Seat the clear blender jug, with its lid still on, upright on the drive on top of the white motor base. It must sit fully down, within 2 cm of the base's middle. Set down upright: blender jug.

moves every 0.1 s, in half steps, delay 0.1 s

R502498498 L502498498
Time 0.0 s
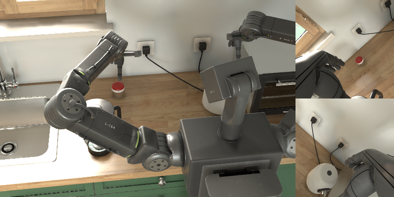C542 R579713552500600500488500599081t513490603i518589604m503590605r489590602l476588586e650675493 L472721534500600500512500401081t513510603i518411604m503411605r489410602l476412586e442683442

Lt500501500i500498500
Lt500507497i500492496m500495498r500498499
R502500498 Lt500514493i500488493m500490494r500492496l500496497
Lt499517489i500483489m500483488r500486492l499491493
Lt500514489i500485489m500487491r500485490l498485486
Lt500507493i500489491m500491493r500491493l498487488
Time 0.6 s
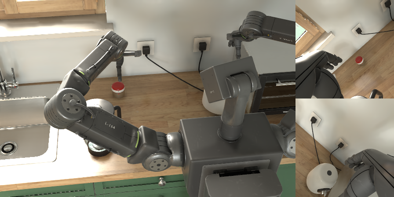C542 R579713552500600500488500599081t513490603i518589604m503590605r489590602l476588586e650675493 L472721534500600500512500401081t512528593i518397597m503395595r489397595l476405580e442683442

Lt500503496i500493493m500494496r500494495
Lt500501498i500498497r500495496
Li500497495l499497496
Li500499497r500498498l499497496
Li500497496
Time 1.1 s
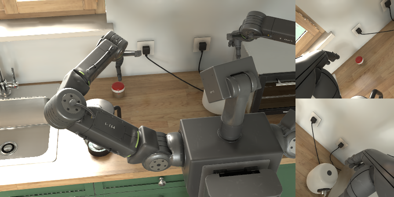C542 R579713552500600500488500599081t513490603i518589604m503590605r489590602l476588586e650675493 L472721534500600500512500401081t513531589i517392592m503389591r489389588l475397573e442683442

Li500498498
L490506500498498498500
L472518505495496493500i500500499
L449534512491494485500
L426548518488492478500
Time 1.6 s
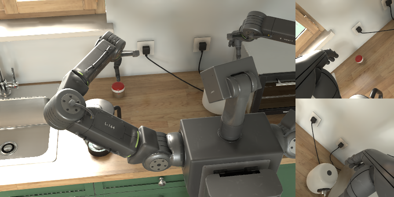C542 R579713552500600500488500599081t513490603i518589604m503590605r489590602l476588586e650675493 L468723535504600498513497401081t513531589i517390590m503389591r489389588l474397572e441686443

L406564520487492472500
L395572517489492467500
L390580512490494463500
L390584506494496461500
L392586497499498458500
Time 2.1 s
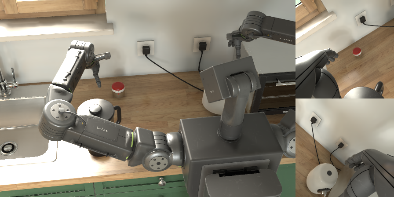C542 R579713552500600500488500599081t513490603i518589604m503590605r489590602l476588586e650675493 L448738539528595490516485402081t513531589i517390589m503389591r489389588l474396572e433701446

L397588489503500457500
L405588479509500456500
L416586471513500457500
L431586465518498459500
L443586461522498460500
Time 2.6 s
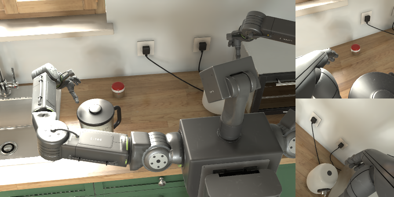C542 R579713552500600500488500599081t513490603i518589604m503590605r489590602l476588586e650675493 L429756535557582495510487401081t513531589i517390589m503389591r489389588l474396572e428721443

L456588456524498462500
L468592455526496463500
L482598454529494465500
L492604453531492465500
L504610453531492467500
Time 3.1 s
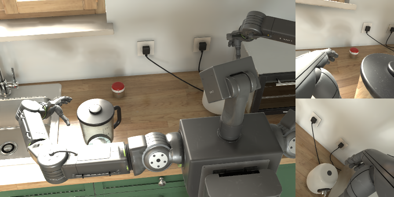C542 R579713552500600500488500599081t513490603i518589604m503590605r489590602l476588586e650675493 L422775527577563511512503401081t513531589i517390589m503389591r489389588l474396572e429742436

L515616455531490467500
L524614460528490471500
L529606465524490474500
L528592471521492478500
L524576476517492483500
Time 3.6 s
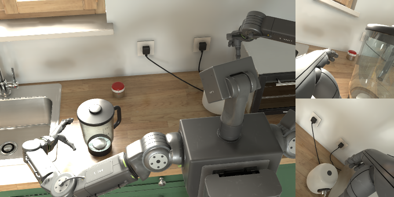C542 R579713552500600500488500599081t513490603i518589604m503590605r489590602l476588586e650675493 L426797520587542527521519404081t513531589i517390589m503389591r489389588l474396572e439766432

L519554483513494490500
hold
hold
L504500497
hold
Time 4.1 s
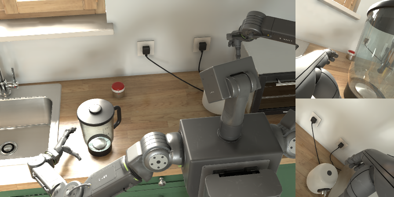C542 R579713552500600500488500599081t513490603i518589604m503590605r489590602l476588586e650675493 L429804518588536532525523406081t513531589i517390589m503389591r489389588l474396572e443773431

hold
hold
hold
L504496497
L503496495
hold
L502496498
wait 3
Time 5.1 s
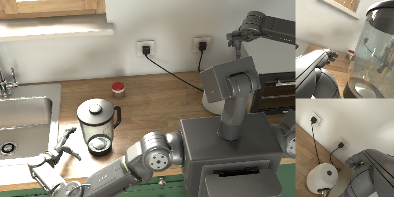C542 R579713552500600500488500599081t513490603i518589604m503590605r489590602l476588586e650675493 L429804518588536532525523406081t513531589i517390589m503389591r489389588l474396572e443772431

L517506503500500498500
L532512509
L549520514
L558524519
L562526520
L560522519
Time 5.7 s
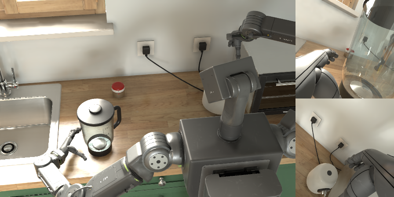C542 R579713552500600500488500599081t513490603i518589604m503590605r489590602l476588586e650675493 L436807521588536532525522406081t513531589i517390589m503389591r489389588l474396572e446776430

L553518516e524528498
L543514513
L528508508
L512502502
hold
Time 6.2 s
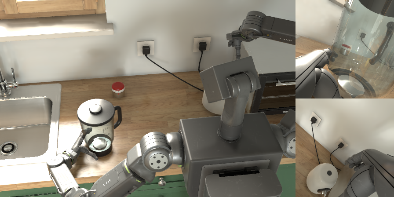C542 R579713552500600500488500599081t513490603i518589604m503590605r489590602l476588586e650675493 L445811524588535532525522406081t513531589i517389588m503389591r489389588l474396572e450780429

L504498497i501502502
Lt500498503i501504504m500504503r500503503l501503504
Lt500496505i500501501m500506505r500506504l502505505
Lt500496504m500506504r500506504l502505505
Lt500497502m500506504r500506504l501505505
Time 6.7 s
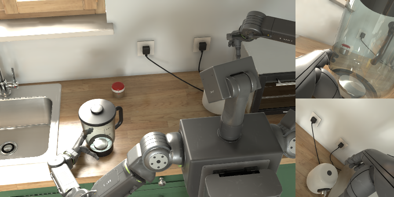C542 R579713552500600500488500599081t513490603i518589604m503590605r489590602l476588586e650675493 L445811524588535532525522406081t513528593i518391590m503393595r489393591l476401577e450780429

Lt500498501m500506504r500504503l500505504
Lt500498502m500505504r500504503l500504503
Lt500497502m500505503r500504503l500504503
Lt500497502m500505503r500504503l500504503
Lt500496502m500505503r500504503l500504503
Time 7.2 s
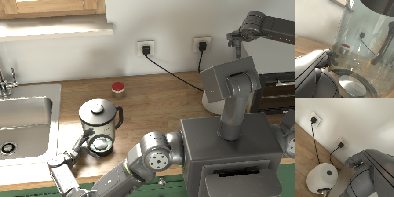C542 R579713552500600500488500599081t513490603i518589604m503590605r489590602l476588586e650675493 L445811524588535532525522406081t513524596i517390590m503402600r489400596l477409583e450780429

Lt500496503m500505503r500504503l500505503
Lt500496503m500505503r500505503l500504503
Lt500496502m500505502r500505503
Lt500497502m500500499r500505503
Lt500497501m500499499r500505502l500504502
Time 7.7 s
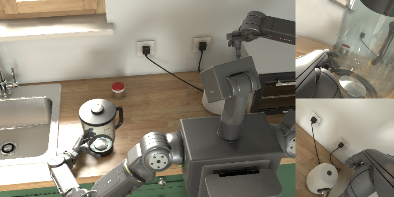C542 R579713552500600500488500599081t513490603i518589604m503590605r489590602l476588586e650675493 L445811524588535532525522406081t512518599i517390590m503407604r490407601l477416588e450780429

Lt500497501r500506501l500505502
Lt500495503r500505500
Lt500497502r500505500l500505502
Lt500495502r500501500l500505501
Lt500497501m500501500r500490497l499494497
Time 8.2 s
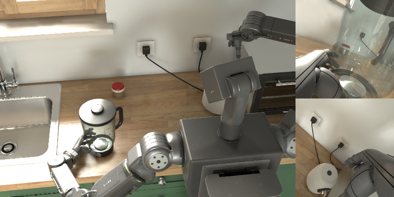C542 R579713552500600500488500599081t513490603i518589604m503590605r489590602l476588586e650675493 L445811524588535532525522406081t512514602i517390590m503406603r489414602l477425592e450780429

Lt500486504i500504503m500504501l499480490
Lt501473504i500509505m500508501r500492497
Lt501465503i500512506m501510501
Lm501511502r500501500
Lt502473502m502513502r500504501
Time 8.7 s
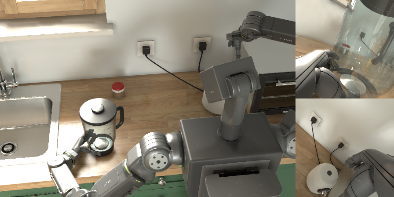C542 R579713552500600500488500599081t513490603i518589604m503590605r489590602l476588586e650675493 L445811524588535531525522406081t512504605i517396593m502406603r489404599l477408583e450780429

Lt501475501m502514502
Lm502515502
Lt500476501
hold
hold
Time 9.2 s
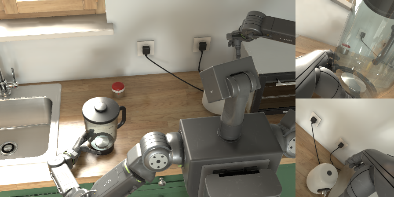C542 R579713552500600500488500599081t513490603i518589604m503590605r489590602l476588586e650675493 L445811524588536532525522406081t512502605i517397593m502406603r489407600l476407582e450780429

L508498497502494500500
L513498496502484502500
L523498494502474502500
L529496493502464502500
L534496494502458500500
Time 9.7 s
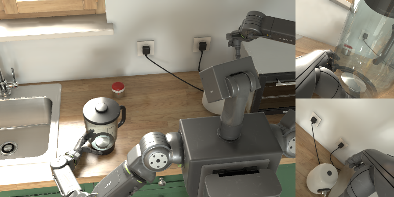C542 R579713552500600500488500599081t513490603i518589604m503590605r489590602l476588586e650675493 L446811524584536540534523409081t512502605i517397593m502406603r489407600l476407582e453782423

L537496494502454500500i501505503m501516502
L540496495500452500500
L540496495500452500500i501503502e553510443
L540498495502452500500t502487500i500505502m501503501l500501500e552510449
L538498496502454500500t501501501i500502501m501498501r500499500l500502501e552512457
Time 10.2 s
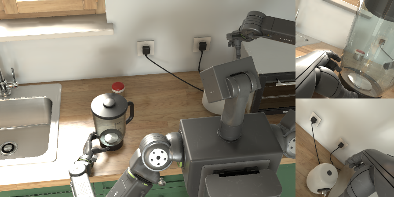C542 R579713552500600500488500599081t513490603i518589604m503590605r489590602l476588586e650675493 L453811524567536565562522424059t512482606i517402597m503418605r489407600l476407582e464784410

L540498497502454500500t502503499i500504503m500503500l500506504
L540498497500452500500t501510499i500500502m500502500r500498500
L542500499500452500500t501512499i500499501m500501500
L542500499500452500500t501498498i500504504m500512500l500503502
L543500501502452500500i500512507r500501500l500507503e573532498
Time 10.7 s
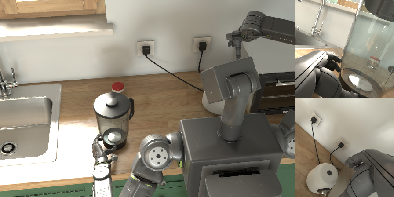C542 R579713552500600500488500599081t513490603i518589604m503590605r489590602l476588586e650675493 L460811524541536584583523450068t512490606i517403599m503417605r489405600l477414587e475787404

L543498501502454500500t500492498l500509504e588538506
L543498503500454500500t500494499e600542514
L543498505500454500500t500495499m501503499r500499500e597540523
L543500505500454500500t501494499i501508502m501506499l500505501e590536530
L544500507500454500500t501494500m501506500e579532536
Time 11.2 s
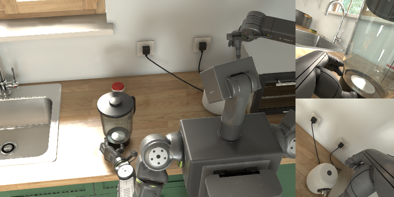C542 R579713552500600500488500599081t513490603i518589604m503590605r489590602l476588586e650675493 L466811524510536593596523481051t512484604i516413605m503429605r489406600l477423591e493795406

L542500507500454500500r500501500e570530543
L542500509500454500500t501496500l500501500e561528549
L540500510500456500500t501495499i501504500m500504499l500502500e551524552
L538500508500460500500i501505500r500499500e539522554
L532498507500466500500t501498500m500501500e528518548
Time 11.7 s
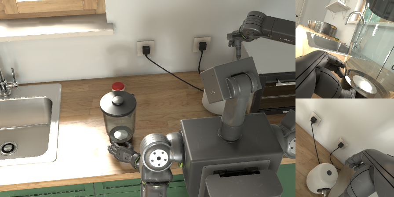C542 R579713552500600500488500599081t513490603i518589604m503590605r489590602l476588586e650675493 L473811525479536591596522514039t512479604i517418606m504435605r489406600l477429592e506800415

L525498506500474500500i500503501e519514539
Lt500500501i500500501r500501500
L509500505t500501500i500498500m500499500l500499500
Lt500502500i500498500m500498500r500499499l500498500
Lt500503500i500498500m500497500r500497498
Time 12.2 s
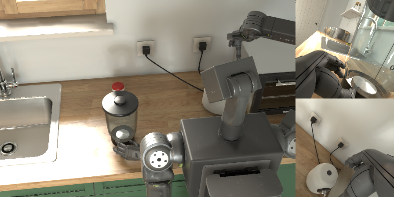C542 R580713552500600500488500599081t513490603i518589604m503590605r489590602l476588586e650675493 L476811526466536587593522528040t513478604i516417606m504435605r489406600l477429592e508802420

Lt500504500i500498500m500497500r500496498
Lt500509500i501495498m500493500r500494496l500495499
Lt500519501i501488494m500486500r500492495l500491497
Lt500520501i501486493m500482500r500489492l500488495
Lt500523498i501481489m500481499l500487493
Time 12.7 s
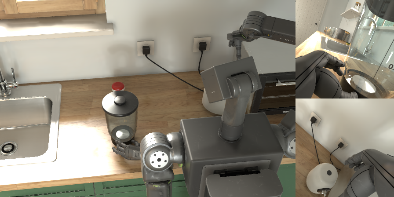C542 R580713552500600500488500599081t513490603i518589604m503590605r489590602l476588586e650675493 L477811526466536587594522528065t512493605i517409604m503423605r489397594l476421590e508802420

Lt500521494i501483488m500484496r500494495l500485491
Lt501520491i500488490m500486493l500486489
Lt499518489i500492493m500484489l498487488
Lt499514490i500495494
Lt500508493i500499497m500490493l498494493
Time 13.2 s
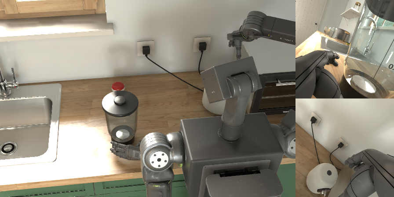C542 R580713552500600500488500599081t513490603i518589604m503590605r489590602l476588586e650675493 L477811526466536587594522527081t512525595i517390591m503396596r489389588l475399574e508802420

hold
Lt501501498i500501500
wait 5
L498500498
hold
hold
L496494490498506498500e484496486
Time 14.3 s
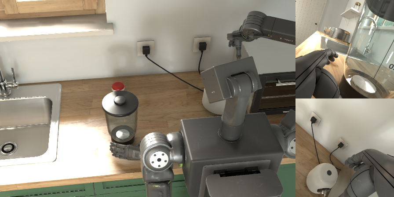C542 R580713552500600500488500599081t513490603i518589604m503590605r489590602l476588586e650675493 L476811526466536587594522527081t513531589i518390589m503389591r489389588l474395569e508802420

L493488481495512497500e463490472
L487478472491522495500e427480453
L482472464489532494500e399470442
L476468463487540492500e382456434
L470466464485544492500
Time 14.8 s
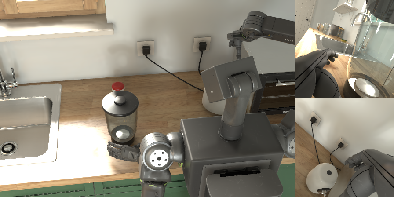C542 R580713552500600500488500599081t513490603i518589604m503590605r489590602l476588586e650675493 L474807521482542589597520511081t513531589i518390589m503389591r489389588l474395569e493797411

L465466469485546494500
L461468474485548496500e352408453
L460472480488548498500e349392466
L457476487489548498500
L457480495492548499500
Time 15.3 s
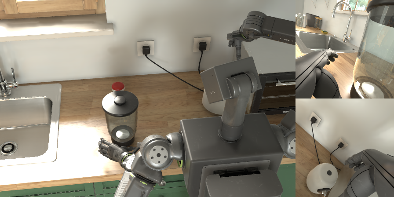C542 R579713552500600500488500599081t513490603i518589604m503590605r489590602l476588586e650675493 L467802516513551585596516475081t513531589i518390589m503389591r489389588l474395569e464778401

L456484501494548501500
L459486507496548501500
L460490513498548500500
L462494516502548500500
L463496520504550499500
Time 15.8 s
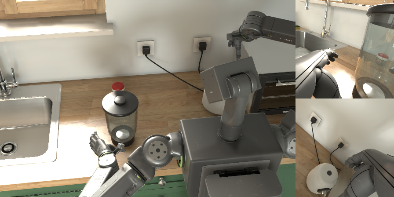C542 R579713552500600500488500599081t513490603i518589604m503590605r489590602l476588586e650675493 L459800518541554574581515443081t513531589i518390589m503389591r489389588l474395569e447759402

L465500522506550499500
L470502525506548497500
L474506527508548497500e498540537
L479508530509548494500
L481514530509548494500
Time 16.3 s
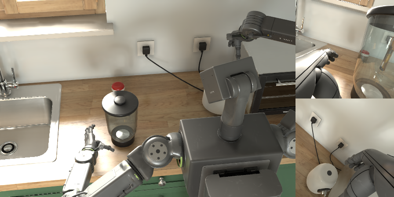C542 R579713552500600500488500599081t513490603i518589604m503590605r489590602l476588586e650675493 L453800523566549557557518420081t513531589i518390589m503389591r489389588l474395569e444762409

L485514531509548492500
L489514532509548492500e503558583
L491512534509546490500
L495512533509544490500
L499512529509540490500
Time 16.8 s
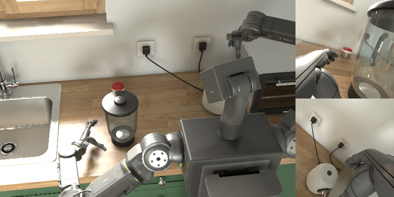C542 R579713552500600500488500599081t513490603i518589604m503590605r489590602l476588586e650675493 L451804530585541534528521406081t513531589i518390589m503389591r489389588l474395569e445774426

L500510522507534491500
L501506516505526493500
L502502510503516495500
L503500504502508500500
L502498500
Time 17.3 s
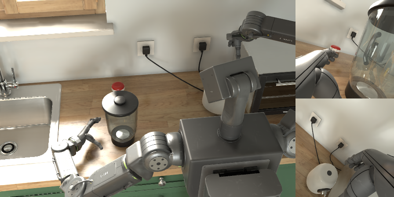C542 R579713552500600500488500599081t513490603i518589604m503590605r489590602l476588586e650675493 L451805533591536520512523403081t513531589i518390589m503389591r489389588l474395569e445777439

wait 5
L504498497
hold
hold
L504498499
hold
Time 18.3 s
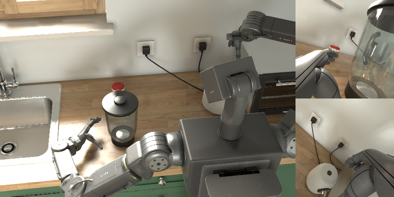C542 R579713552500600500488500599081t513490603i518589604m503590605r489590602l476588586e650675493 L451805533591536520512523403081t513531589i518390589m503389591r489389588l474395569e445776439

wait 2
L518504501
L535510506498502500500
L552518510
L561520512
L563522512
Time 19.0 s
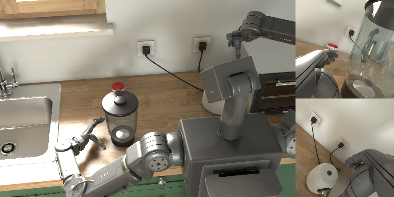C542 R579713552500600500488500599081t513490603i518589604m503590605r489590602l476588586e650675493 L457807534591536519511522403081t513531589i518390589m503389591r489389588l474395569e447779439

L563522512e516518499
L556520509e514516502
L548516506e512512502
L531508505e509510503
L518504501e504506501
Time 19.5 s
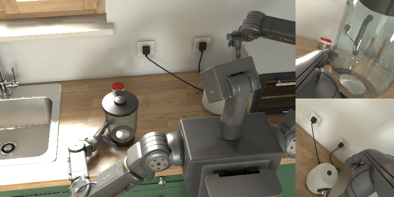C542 R579713552500600500488500599081t513490603i518589604m503590605r489590602l476588586e650675493 L468811537591536519511522403081t513531589i517389588m503389591r489389588l474395569e450782438

L510502498500500500500i501501502e502502502
L506500497
Li500502502
Lt500498503m500503503r500502502l501502503
Lt500496504m500505504r500505504l501503505
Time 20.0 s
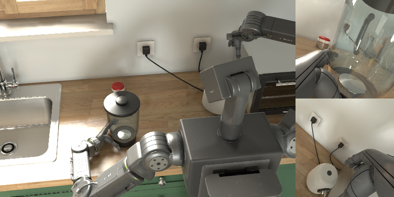C542 R579713552500600500488500599081t513490603i518589604m503590605r489590602l476588586e650675493 L469812537591536519511522403081t513531589i518389589m503389591r489389588l474395569e450782438

Lt500496504m500506504r500505504l501503504
Lm500506504r500505504l501504504
Lm500505504r500505504l501504504
Lt500498501m500505504r500505504l501504504
Lt500498501m500505503r500505503
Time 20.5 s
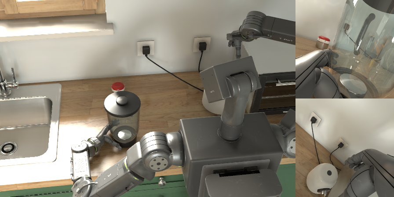C542 R579713552500600500488500599081t513490603i518589604m503590605r489590602l476588586e650675493 L469812537591536519511522403081t513526594i518390590m503398598r489397594l476401576e450782438

Lt500497502m500505504r500505503l501503503
Lt500497502i500500499m500505503r500505503l500504504
Lt500497502m500505503r500504503l500504504
Lt500497502m500506503r500504503l500504503
Lt500497502i500499500m500505503r500505503l500505503
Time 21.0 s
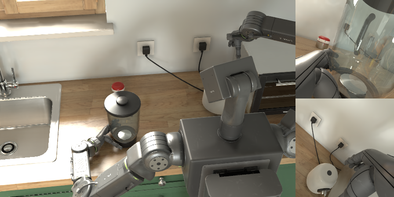C542 R579713552500600500488500599081t513490603i518589604m503590605r489590602l476588586e650675493 L469812537591536519511522403081t513522597i518390589m503406603r489404599l476406582e450782438

Lt500497502m500505502r500506502l500504503
Lt500497502m500500499r500506501l500504503
Lt500497502l500503502
Lt500497501r500506501l500504502
Lt500496502r500506501
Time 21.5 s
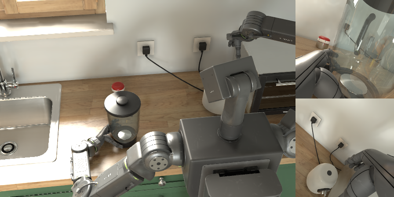C542 R579713552500600500488500599081t513490603i518589604m503590605r489590602l476588586e650675493 L469812537591536519511522403081t513517600i518390590m503407603r490413602l476413586e450782438

Lt500496502r500506500l500501500
Lr501500500l500499500
Lt500496502r500499500
Lt500496502
Lt500496502l501502501
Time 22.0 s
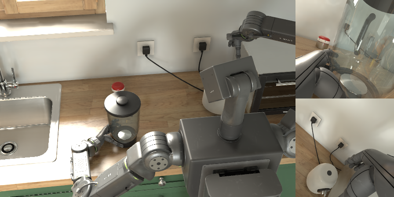C542 R579713552500600500488500599081t513490603i518589604m503590605r489590602l476588586e650675493 L469812537591536519511522403081t513512603i518390590m503407603r489415602l476413586e450782438

Lt500494501i500503502m500501500r500489497l500493495
Lt500482503i500508505m500505501
Lt501471503i499512507m500509502
Lt501469502i500510505m501511501
Lm501513502r500501500
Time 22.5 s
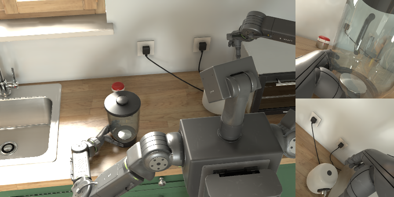C542 R579713552500600500488500599081t513490603i518589604m503590605r489590602l476588586e650675493 L469812537591536519511522403081t513506604i516396593m503406603r489404599l476407582e450782439

Lm501514502
Lt500473502r500502500
Lr500502501
Li502506504m501515502
hold
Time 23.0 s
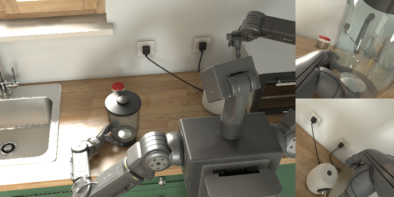C542 R579713552500600500488500599081t513490603i518589604m503590605r489590602l476588586e650675493 L469812537591536519511522403081t513505604i516396593m502406603r489406600l476406582e450782438

Lr500498499
hold
hold
L508496497502492500500t499474501r500502501
L514496498502484500500
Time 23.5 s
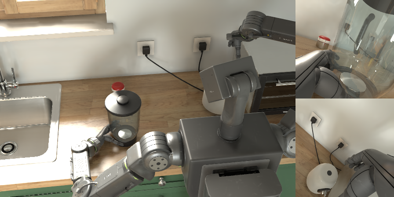C542 R579713552500600500488500599081t513490603i518589604m503590605r489590602l476588586e650675493 L469812537591536519512522403081t512505604i516395593m502406603r489405599l476406582e450782438

L524496496502472500500
L530498497500464502500i502506503r500498499
L536498498500456502500
L537498502502454502500
L537496504502452500500i503505503m501516502r500501500
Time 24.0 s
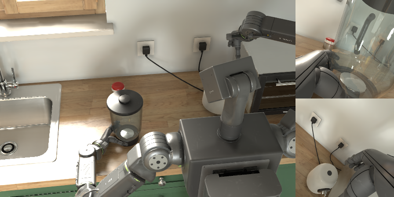C542 R579713552500600500488500599081t513490603i518589604m503590605r489590602l476588586e650675493 L473812538585536538532521408081t512505604i516395593m503406603r489405599l476406582e455784428

L537496506502450500500r500503501
L538496508502450500500
L536496510502450502500
L534496513502450502500
L533498515502450502500i502504502r500499500e535526502
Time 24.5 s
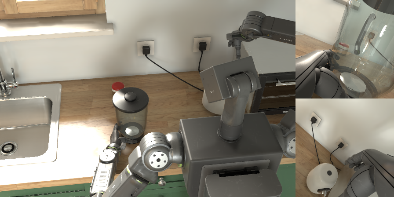C542 R579713552500600500488500599081t513490603i518589604m503590605r489590602l476588586e650675493 L479812540567536565562521425081t512505604i517395593m503406603r489408600l476406582e460787422

L533498517502450502500e548538510
L532498519502450500500e565548516
L530496521500450500500t501474502r500498499e579552522
L528496524500452502500e592554528
L524496524500454502500e599552532
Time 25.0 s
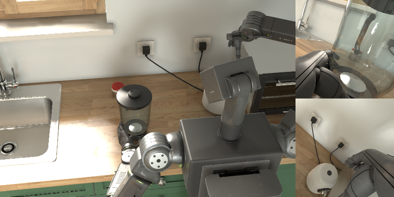C542 R579713552500600500488500599081t513490603i518589604m503590605r489590602l476588586e650675493 L484812545540535584585521451081t512505604i517395593m503406603r489406599l476406582e472795425

L522496525502456502500m501517502r500502501e597546537
L518498521502464502500e585536535
L513498518500472502500t500480502i501503502m501513502e566524530
L510498511500482502500t500494501i500501500m500504501r500499499e542514521
L505496505t500501500i500499500m500499500r500497499
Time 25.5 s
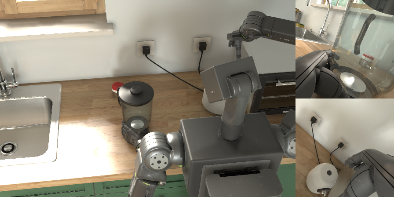C542 R579713552500600500488500599081t513490603i518589604m503590605r489590602l476588586e650675493 L487812549516535592594522475081t512505604i516395593m502406603r489407600l476406582e488802430

Lt500501499i501499499m500499499r500496498l500498499
Lt499501499m501498498r500496498l500497498
Lt500502499m501498498r500497498l500497498
Lt501506497i501499500m501493495r500493495l500495496
Lt500516491i502498499m501486489r500491494l499493493
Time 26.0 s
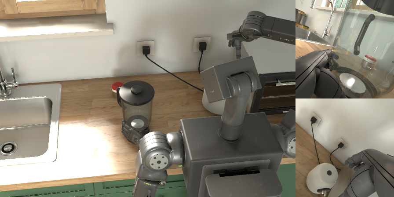C542 R579713552500600500488500599081t513490603i518589604m503590605r489590602l476588586e650675493 L487812550514535593595522478081t511509602i516394591m502403601r489401597l476403579e489803431

Lt500519488i502497499m501489491r500492494l499494493
Lt500514491i502497498m500493494r500493494l499495495
Lt501507495i501497499r500495496l499497496
Lt501503497i501498499
hold
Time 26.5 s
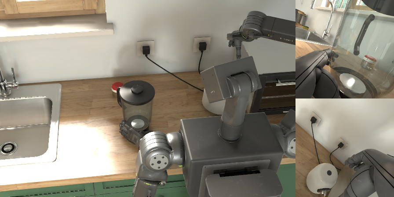C542 R579713552500600500488500599081t513490603i518589604m503590605r489590602l476588586e650675493 L487812550514535593595522478081t512529591i518389589m503390591r489390588l474396571e489803431

hold
Lt500501499i500501500
hold
L498500498i499501501
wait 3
L496492478
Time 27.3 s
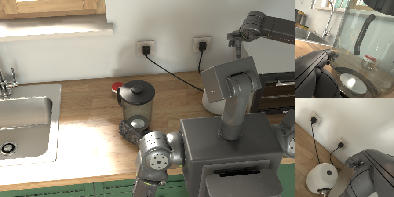C542 R579713552500600500488500599081t513490603i518589604m503590605r489590602l476588586e650675493 L487812550514535593595522477081t512531589i518389590m503390591r489389588l474395570e488802431

L495484458
L491472431
L486466415502502498500
L475462419505510493500
L466460439510520486500
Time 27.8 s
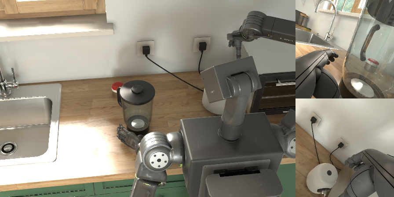C542 R580713552500600500488500599081t513490603i518589604m503590605r489590602l476588586e650675493 L485807537516535592595521476081t512531589i518390590m503390591r489389588l474395570e484798418

L460460468513530480500
L456464493515536477500
L455466507514538475500
L454466516514540475500
L453464522514540475500
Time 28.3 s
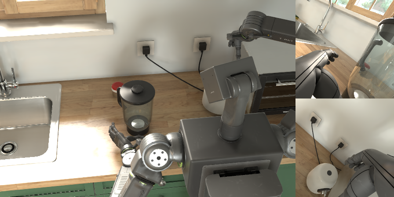C542 R579713552500600500488500599081t513490603i518589604m503590605r489590602l476588586e650675493 L477799535542522588589510455081t512531589i518390590m503390591r489389588l474395570e467788413

L452462528515540477500
L451462536515540479500
L450462543515540479500
L450462553515542481500
L451462561515542481500
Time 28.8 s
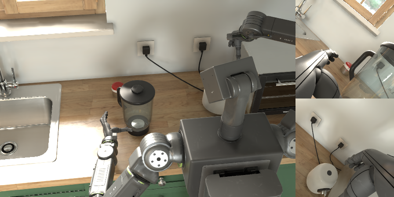C542 R579713552500600500488500599081t513490603i518589604m503590605r489590602l476588586e650675493 L467791543569504573573503431081t512531589i518390590m503390591r489389588l474395570e458785421

L451462573515542483500
L453464583516542485500e487512632
L457470594516540487500e501510652
L463476597515538491500
L474482587513530494500
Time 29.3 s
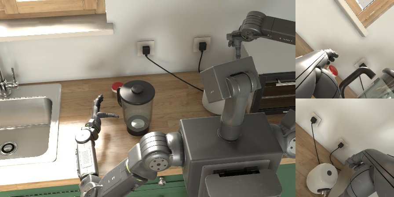C542 R579713552500600500488500599081t513490603i518589604m503590605r489590602l476588586e650675493 L458785560587488548549505413081t512531589i518390590m503390591r489389588l474395570e456787449

L481486570512522496500
L491492542
L497496519502506500500
hold
hold
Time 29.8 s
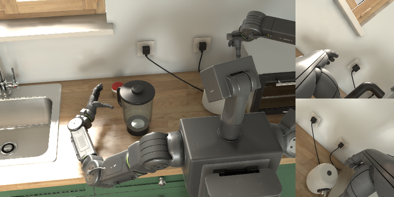C542 R579713552500600500488500599081t513490603i518589604m503590605r489590602l476588586e650675493 L456783569591485538540509409081t512531589i518390590m503390591r489389588l474395570e457784464

hold
hold
hold
hold
L502496498
L504496497
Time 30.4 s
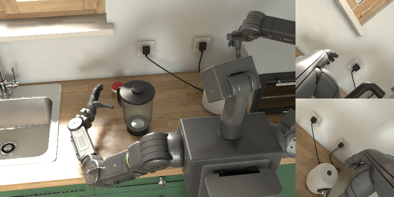C542 R579713552500600500488500599081t513490603i518589604m503590605r489590602l476588586e650675493 L456783569591485538540509409081t512531589i518390590m503390591r489389588l474395570e457784464

hold
hold
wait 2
Lt514491506i501499499m500499500
Lt541466509i502495496m500495501r500498499
Lt554437498i504492494m501487498r498494497l497500501
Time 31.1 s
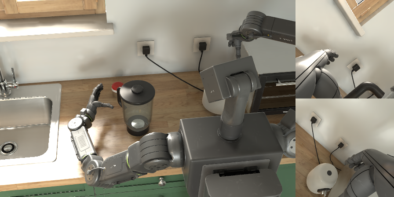C542 R579713552500600500488500599081t513490603i518589604m503590605r489590602l476588586e650675493 L456783569591485538540509409081t521526593i518389589m503389591r489389588l474395570e457784464

Lt539417478m501484495r497493497l495501502
Lt500416465i503495496m501491497r497494497l494502502
Lt480441472i501498497l495500500
Lt479471485m500499499r499497498l497501500
Lt490492497i500507506m500501501r499499499
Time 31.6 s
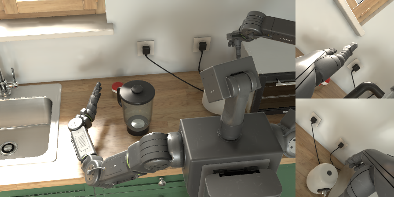C542 R579713552500600500488500599081t513490603i518589604m503590605r489590602l476588586e650675493 L456783569591485538540509409029t557418562i522380583m504373587r486380584l467396571e457784464

Lt498500502i499524511m500516511r500508506l500504503
Lt502503504i498541507m500538513r502529513l503515510
Lt501504504i498540498m500546505r503545508l505530510
Li499525492m500537495r503538499l505534502
Lt502503502m500519494r501523495l503526497
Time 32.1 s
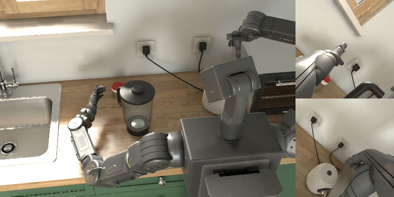C542 R579713552500600500488500599081t513490603i518589604m503590605r489590602l476588586e650675493 L456783569591485538540509409000t552417566i520426592m504417598r488418595l471421582e457784464

Lt502502500l502513496
Lt501501501r500505498l501506498
L504498499l500504498
L517496505
L534494513
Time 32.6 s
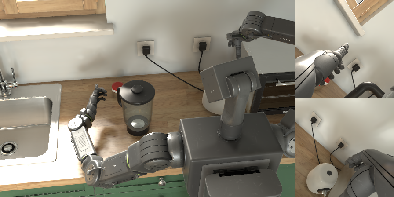C542 R579713552500600500488500599081t513490603i518589604m503590605r489590602l476588586e650675493 L456783569591485538540509409000t554420567i520433588m504429594r489433589l473442577e457784464

L554490521
L565488526
L571488527
L573488524502500500500
L566490509
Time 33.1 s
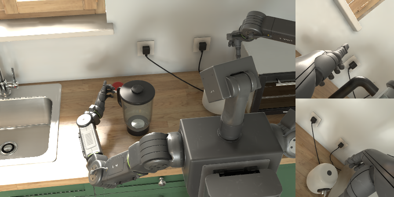C542 R579713552500600500488500599081t513490603i518589604m503590605r489590602l476588586e650675493 L468781574591485538540509409000t554420567i520433588m504429594r489434589l473443576e461787466

L560494492i499506497m500508496r501507496l501505497e509514482
L545498476i499511494m500513493r501512493l502509494e501514469
L532500470i499510494m500512493r501511493l501508494e499512468
L518498475i500509493m500510492r500510492l501507493e500508478
Li500508492m500509491r500508492l501506493
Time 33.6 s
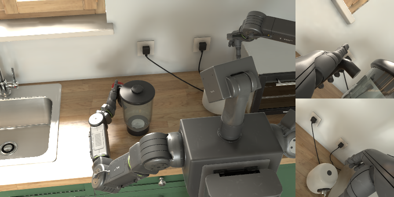C542 R579713552500600500488500599081t513490603i518589604m503590605r489590602l476588586e650675493 L478781572591485539540509409000t554420567i519443582m504442586r490446582l475451570e462790461

Li500507492m500508491r500507491l500500501
Li500506492m500506491r500506491
L504498497i500505491m500506490r500505491
Li500505491m500506490r500505491
Li500499501m500506490r500505490
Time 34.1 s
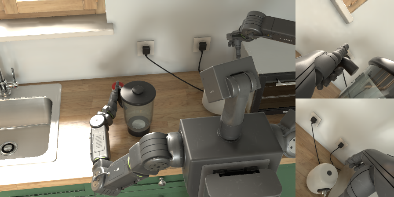C542 R579713552500600500488500599081t513490603i518589604m503590605r489590602l476588586e650675493 L478781571591485538540509409000t554420567i519454569m504454571r490457567l475452570e462790461

Lm500505490r500505490
Li500500499m501500500r501500500l500501499
Li500501499m500499500r501500500
Li500501498m500500499l500502498
Li500501498m500500499r499500499
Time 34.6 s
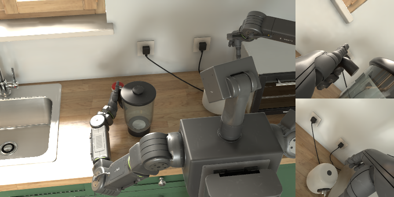C542 R579713552500600500488500599081t513490603i518589604m503590605r489590602l476588586e650675493 L478781571591485538540509409000t554420567i519454569m505458564r491461560l475453569e463790460

Lm500500498r499500499l500502498
Li500501497m500500498l501502498
Lm500500497r500500498
Li500501498
Li500501498m500500497r500500498l500501499
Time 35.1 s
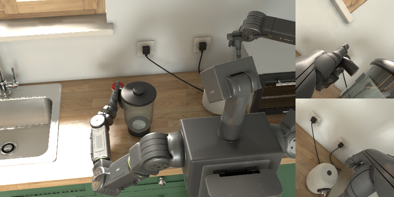C542 R579713552500600500488500599081t513490603i518589604m503590605r489590602l476588586e650675493 L479781571591485538540509409000t554420567i519456567m505459562r490461559l475456566e463790460

Lr500500498
Li500501498m500500497
L500494498i500501498r500500498l500501499
L500486498m500500497
L500474498i500501497r500500498
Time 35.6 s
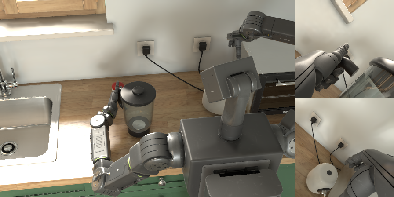C542 R579713552500600500488500599081t513490603i518589604m503590605r489590602l476588586e650675493 L478780571591484538540509409000t554420567i519457565m505461560r490462558l475457565e462790460

L502460498m500500497r500500498l500501499
L501448496r500500498
L501438496i500501497m500500497r500500498
L502434498r500500498l500501499
L504434497i500500497m500499497r500500498
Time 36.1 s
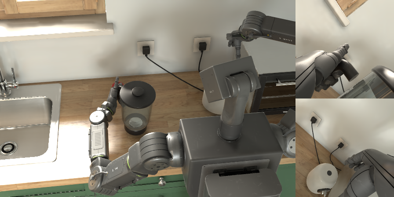C542 R579713552500600500488500599081t513490603i518589604m503590605r489590602l476588586e650675493 L478772571591485538540510409000t554420567i518461563m504463557r490463556l475457564e458787460

L504446497i500500497m500499497r500500498
L504464497m500499497r500500498l500501499
Li501500497m500499497
Li501500497m500499497r500500498
Li501500497m500499497
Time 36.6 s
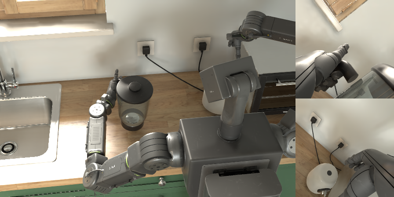C542 R579713552500600500488500599081t513490603i518589604m503590605r489590602l476588586e650675493 L478764571591484538540511409000t554420567i518464560m504465554r490465554l475457564e456785460

Li500500497m500499497r500500498
Li500499497
Li500499496m500499497r500500498e504502501
Le521514507
Li501499496m500499497e538526512
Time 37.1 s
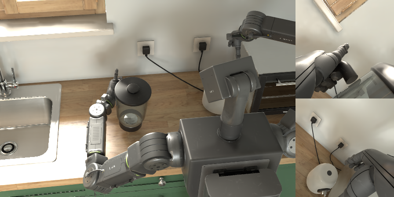C542 R579713552500600500488500599081t513490603i518589604m503590605r489590602l476588586e650675493 L478764571591484538540511409000t554420567i518466558m504467551r490466552l475457564e458786460

Lr500500498l500501499e549532516
L511490502i501499496m500499497e543526517
L526480508494496499500e525512516
L543464517494494499500m501499497r500499498
L563448526492492499500i500499496l501500499
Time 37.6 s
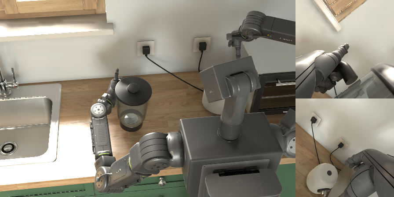C542 R579713552500600500488500599081t513490603i518589604m503590605r489590602l476588586e650675493 L480763572591484539541510409000t554420567i518467557m504468549r490467550l474458563e466791464

L581434535489490498500m500499497r500499498
L594424541489488498500
L605420546491488495500i501498496l500501499e481460558
L611418545491488495500i501498496
L613422548491488495500
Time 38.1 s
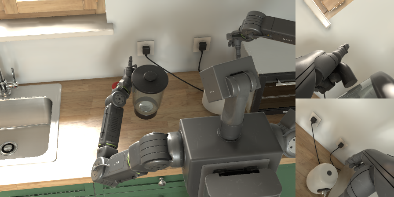C542 R579713552500600500488500599081t513490603i518589604m503590605r489590602l476588586e650675493 L498750581587484546547506412000t554420567i517469556m504468547r490467550l475457562e463786473

L614428554489484496500i501498496r500499498
L619438557487484496500l500501499e647510591
L623446557487482494500i501498496e632492586
L627454556487484494500e614476577
L629462556487484494500i501498496e607466572
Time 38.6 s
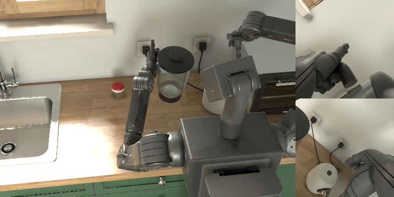C542 R580713552500600500488500599081t513490603i518589604m503590605r489590602l476588586e650675493 L522737593582484555556501417000t554420567i517470555m504468547r490467549l475458561e489787490

L631472558487484494500e602456564
L631482558487482496500i501498495e599450561
L631490558487482496500e596444555
L631496558487484496500e596436551
L624500553487486494500e587432547
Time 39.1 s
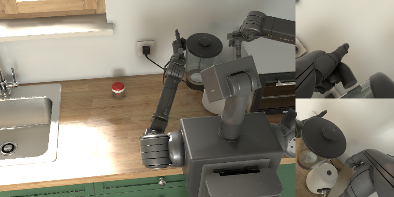C542 R580713552500600500488500599081t513490603i518589604m503590605r489590602l476588586e650675493 L548734607574485565565495424000t555420567i517470554m504469547r490467549l475458561e509778502

L611500545489486494500e576428540
L589500534489488496500e556432535
L567500525e539440530
L543500515491494497500e524454522
hold
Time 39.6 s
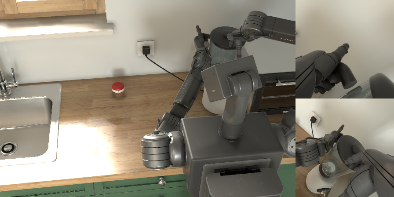C542 R580713552500600500488500599081t513490603i518589604m503590605r489590602l476588586e650675493 L568735616569486571571491430000t555420567i517471554m504469547r490467549l475458561e521767508

L506496501
hold
hold
hold
hold
hold
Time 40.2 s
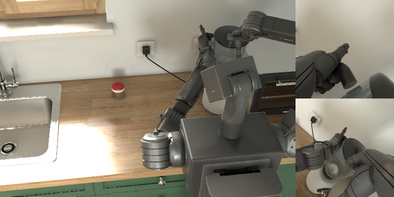C542 R580713552500600500488500599081t513490603i518589604m503590605r489590602l476588586e650675493 L570735617568487572572490431000t555420567i517471554m504469547r490467549l475458561e521765509

L493494495
L493494495493500497500
hold
hold
hold
L502506498493500495500e499490504
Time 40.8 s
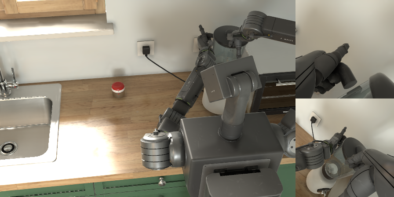C542 R580713552500600500488500599081t513490603i518589604m503590605r489590602l476588586e650675493 L569735617568488572572489431000t555420567i517471554m504469547r490467549l475458561e521765509

L504520501491500493500e493488505
L504532501489500492500e489488508
L504536501e489490508
L502530500e489492506
L500524498493500497500e491492506
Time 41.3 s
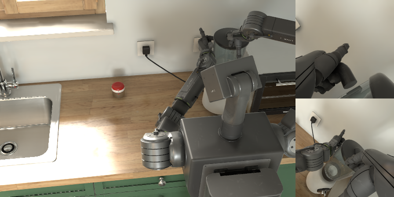C542 R580713552500600500488500599081t513490603i518589604m503590605r489590602l476588586e650675493 L571741618568488573571485431000t555420567i517471554m504469547r490467549l475458561e519765510

Le495492505
hold
hold
L498500498
Ll500501499
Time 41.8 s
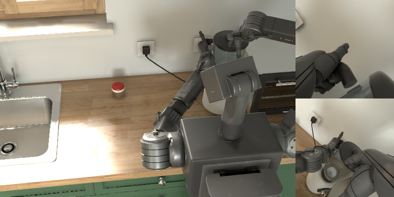C542 R580713552500600500488500599081t513490603i518589604m503590605r489590602l476588586e650675493 L571743617568488573571484432000t555420567i518470553m504469547r490467549l475458561e518764510

hold
L497500496500500500500i501498500m501499502r500500502l500500501
L497500496i501492517m500496521r501495519l500496507
Li501473532m500479539r500479534l499490513
Li501464530m500465540r499467534l499489512
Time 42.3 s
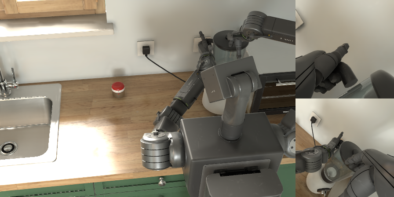C542 R580713552500600500488500599081t513490603i518589604m503590605r489590602l476588586e650675493 L571743617568489573571485431000t554420567i518467564m504468560r491466562l475456566e518764510

Li501468516m500466524l498489508
Li501484504r499486506l499493503
Lm500490502r500495501
Lm500496501r500498500
L489500494
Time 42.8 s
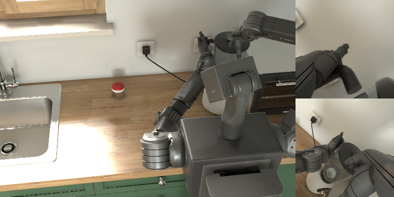C542 R580713552500600500488500599081t513490603i518589604m503590605r489590602l476588586e650675493 L571743618568489573571484432000t554420567i519432588m504430593r489435589l474443576e518764510

L471502486e466506502
L449506472e427516500
L427510451e401532488
L414512433e392548471
L408510420e392554459
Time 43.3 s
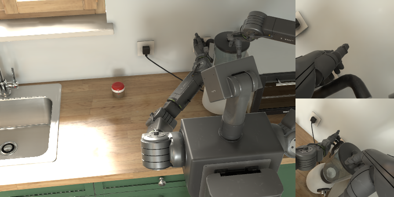C542 R580713552500600500488500599081t513490603i518589604m503590605r489590602l476588586e650675493 L562745613567489573571484432000t554420567i519432588m504429593r489434589l474442576e504769508

L414504421e404546457
L430498430e421532462
L451494451e445518473
L473494472
hold
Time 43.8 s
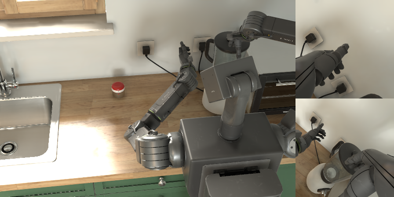C542 R580713552500600500488500599081t513490603i518589604m503590605r489590602l476588586e650675493 L548745600567489573571484432000t554420567i519432588m504429593r489434589l474442576e488776501

hold
hold
hold
hold
hold
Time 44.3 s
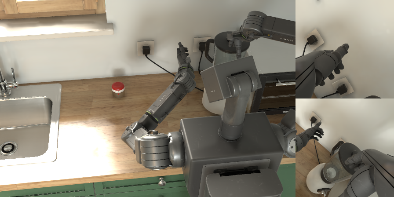C542 R580713552500600500488500599081t513490603i518589604m503590605r489590602l476588586e650675493 L547745599568489573571484432000t554420567i519432588m504429593r489434589l474442576e488776501

hold
hold
hold
hold
hold
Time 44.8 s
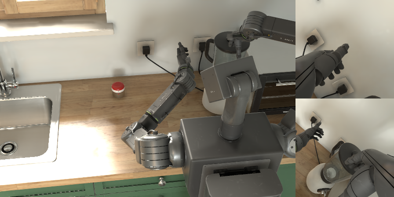C542 R580713552500600500488500599081t513490603i518589604m503590605r489590602l476588586e650675493 L547745599568489573571484432000t554420567i519432588m504429593r489434589l474442576e488776501

done
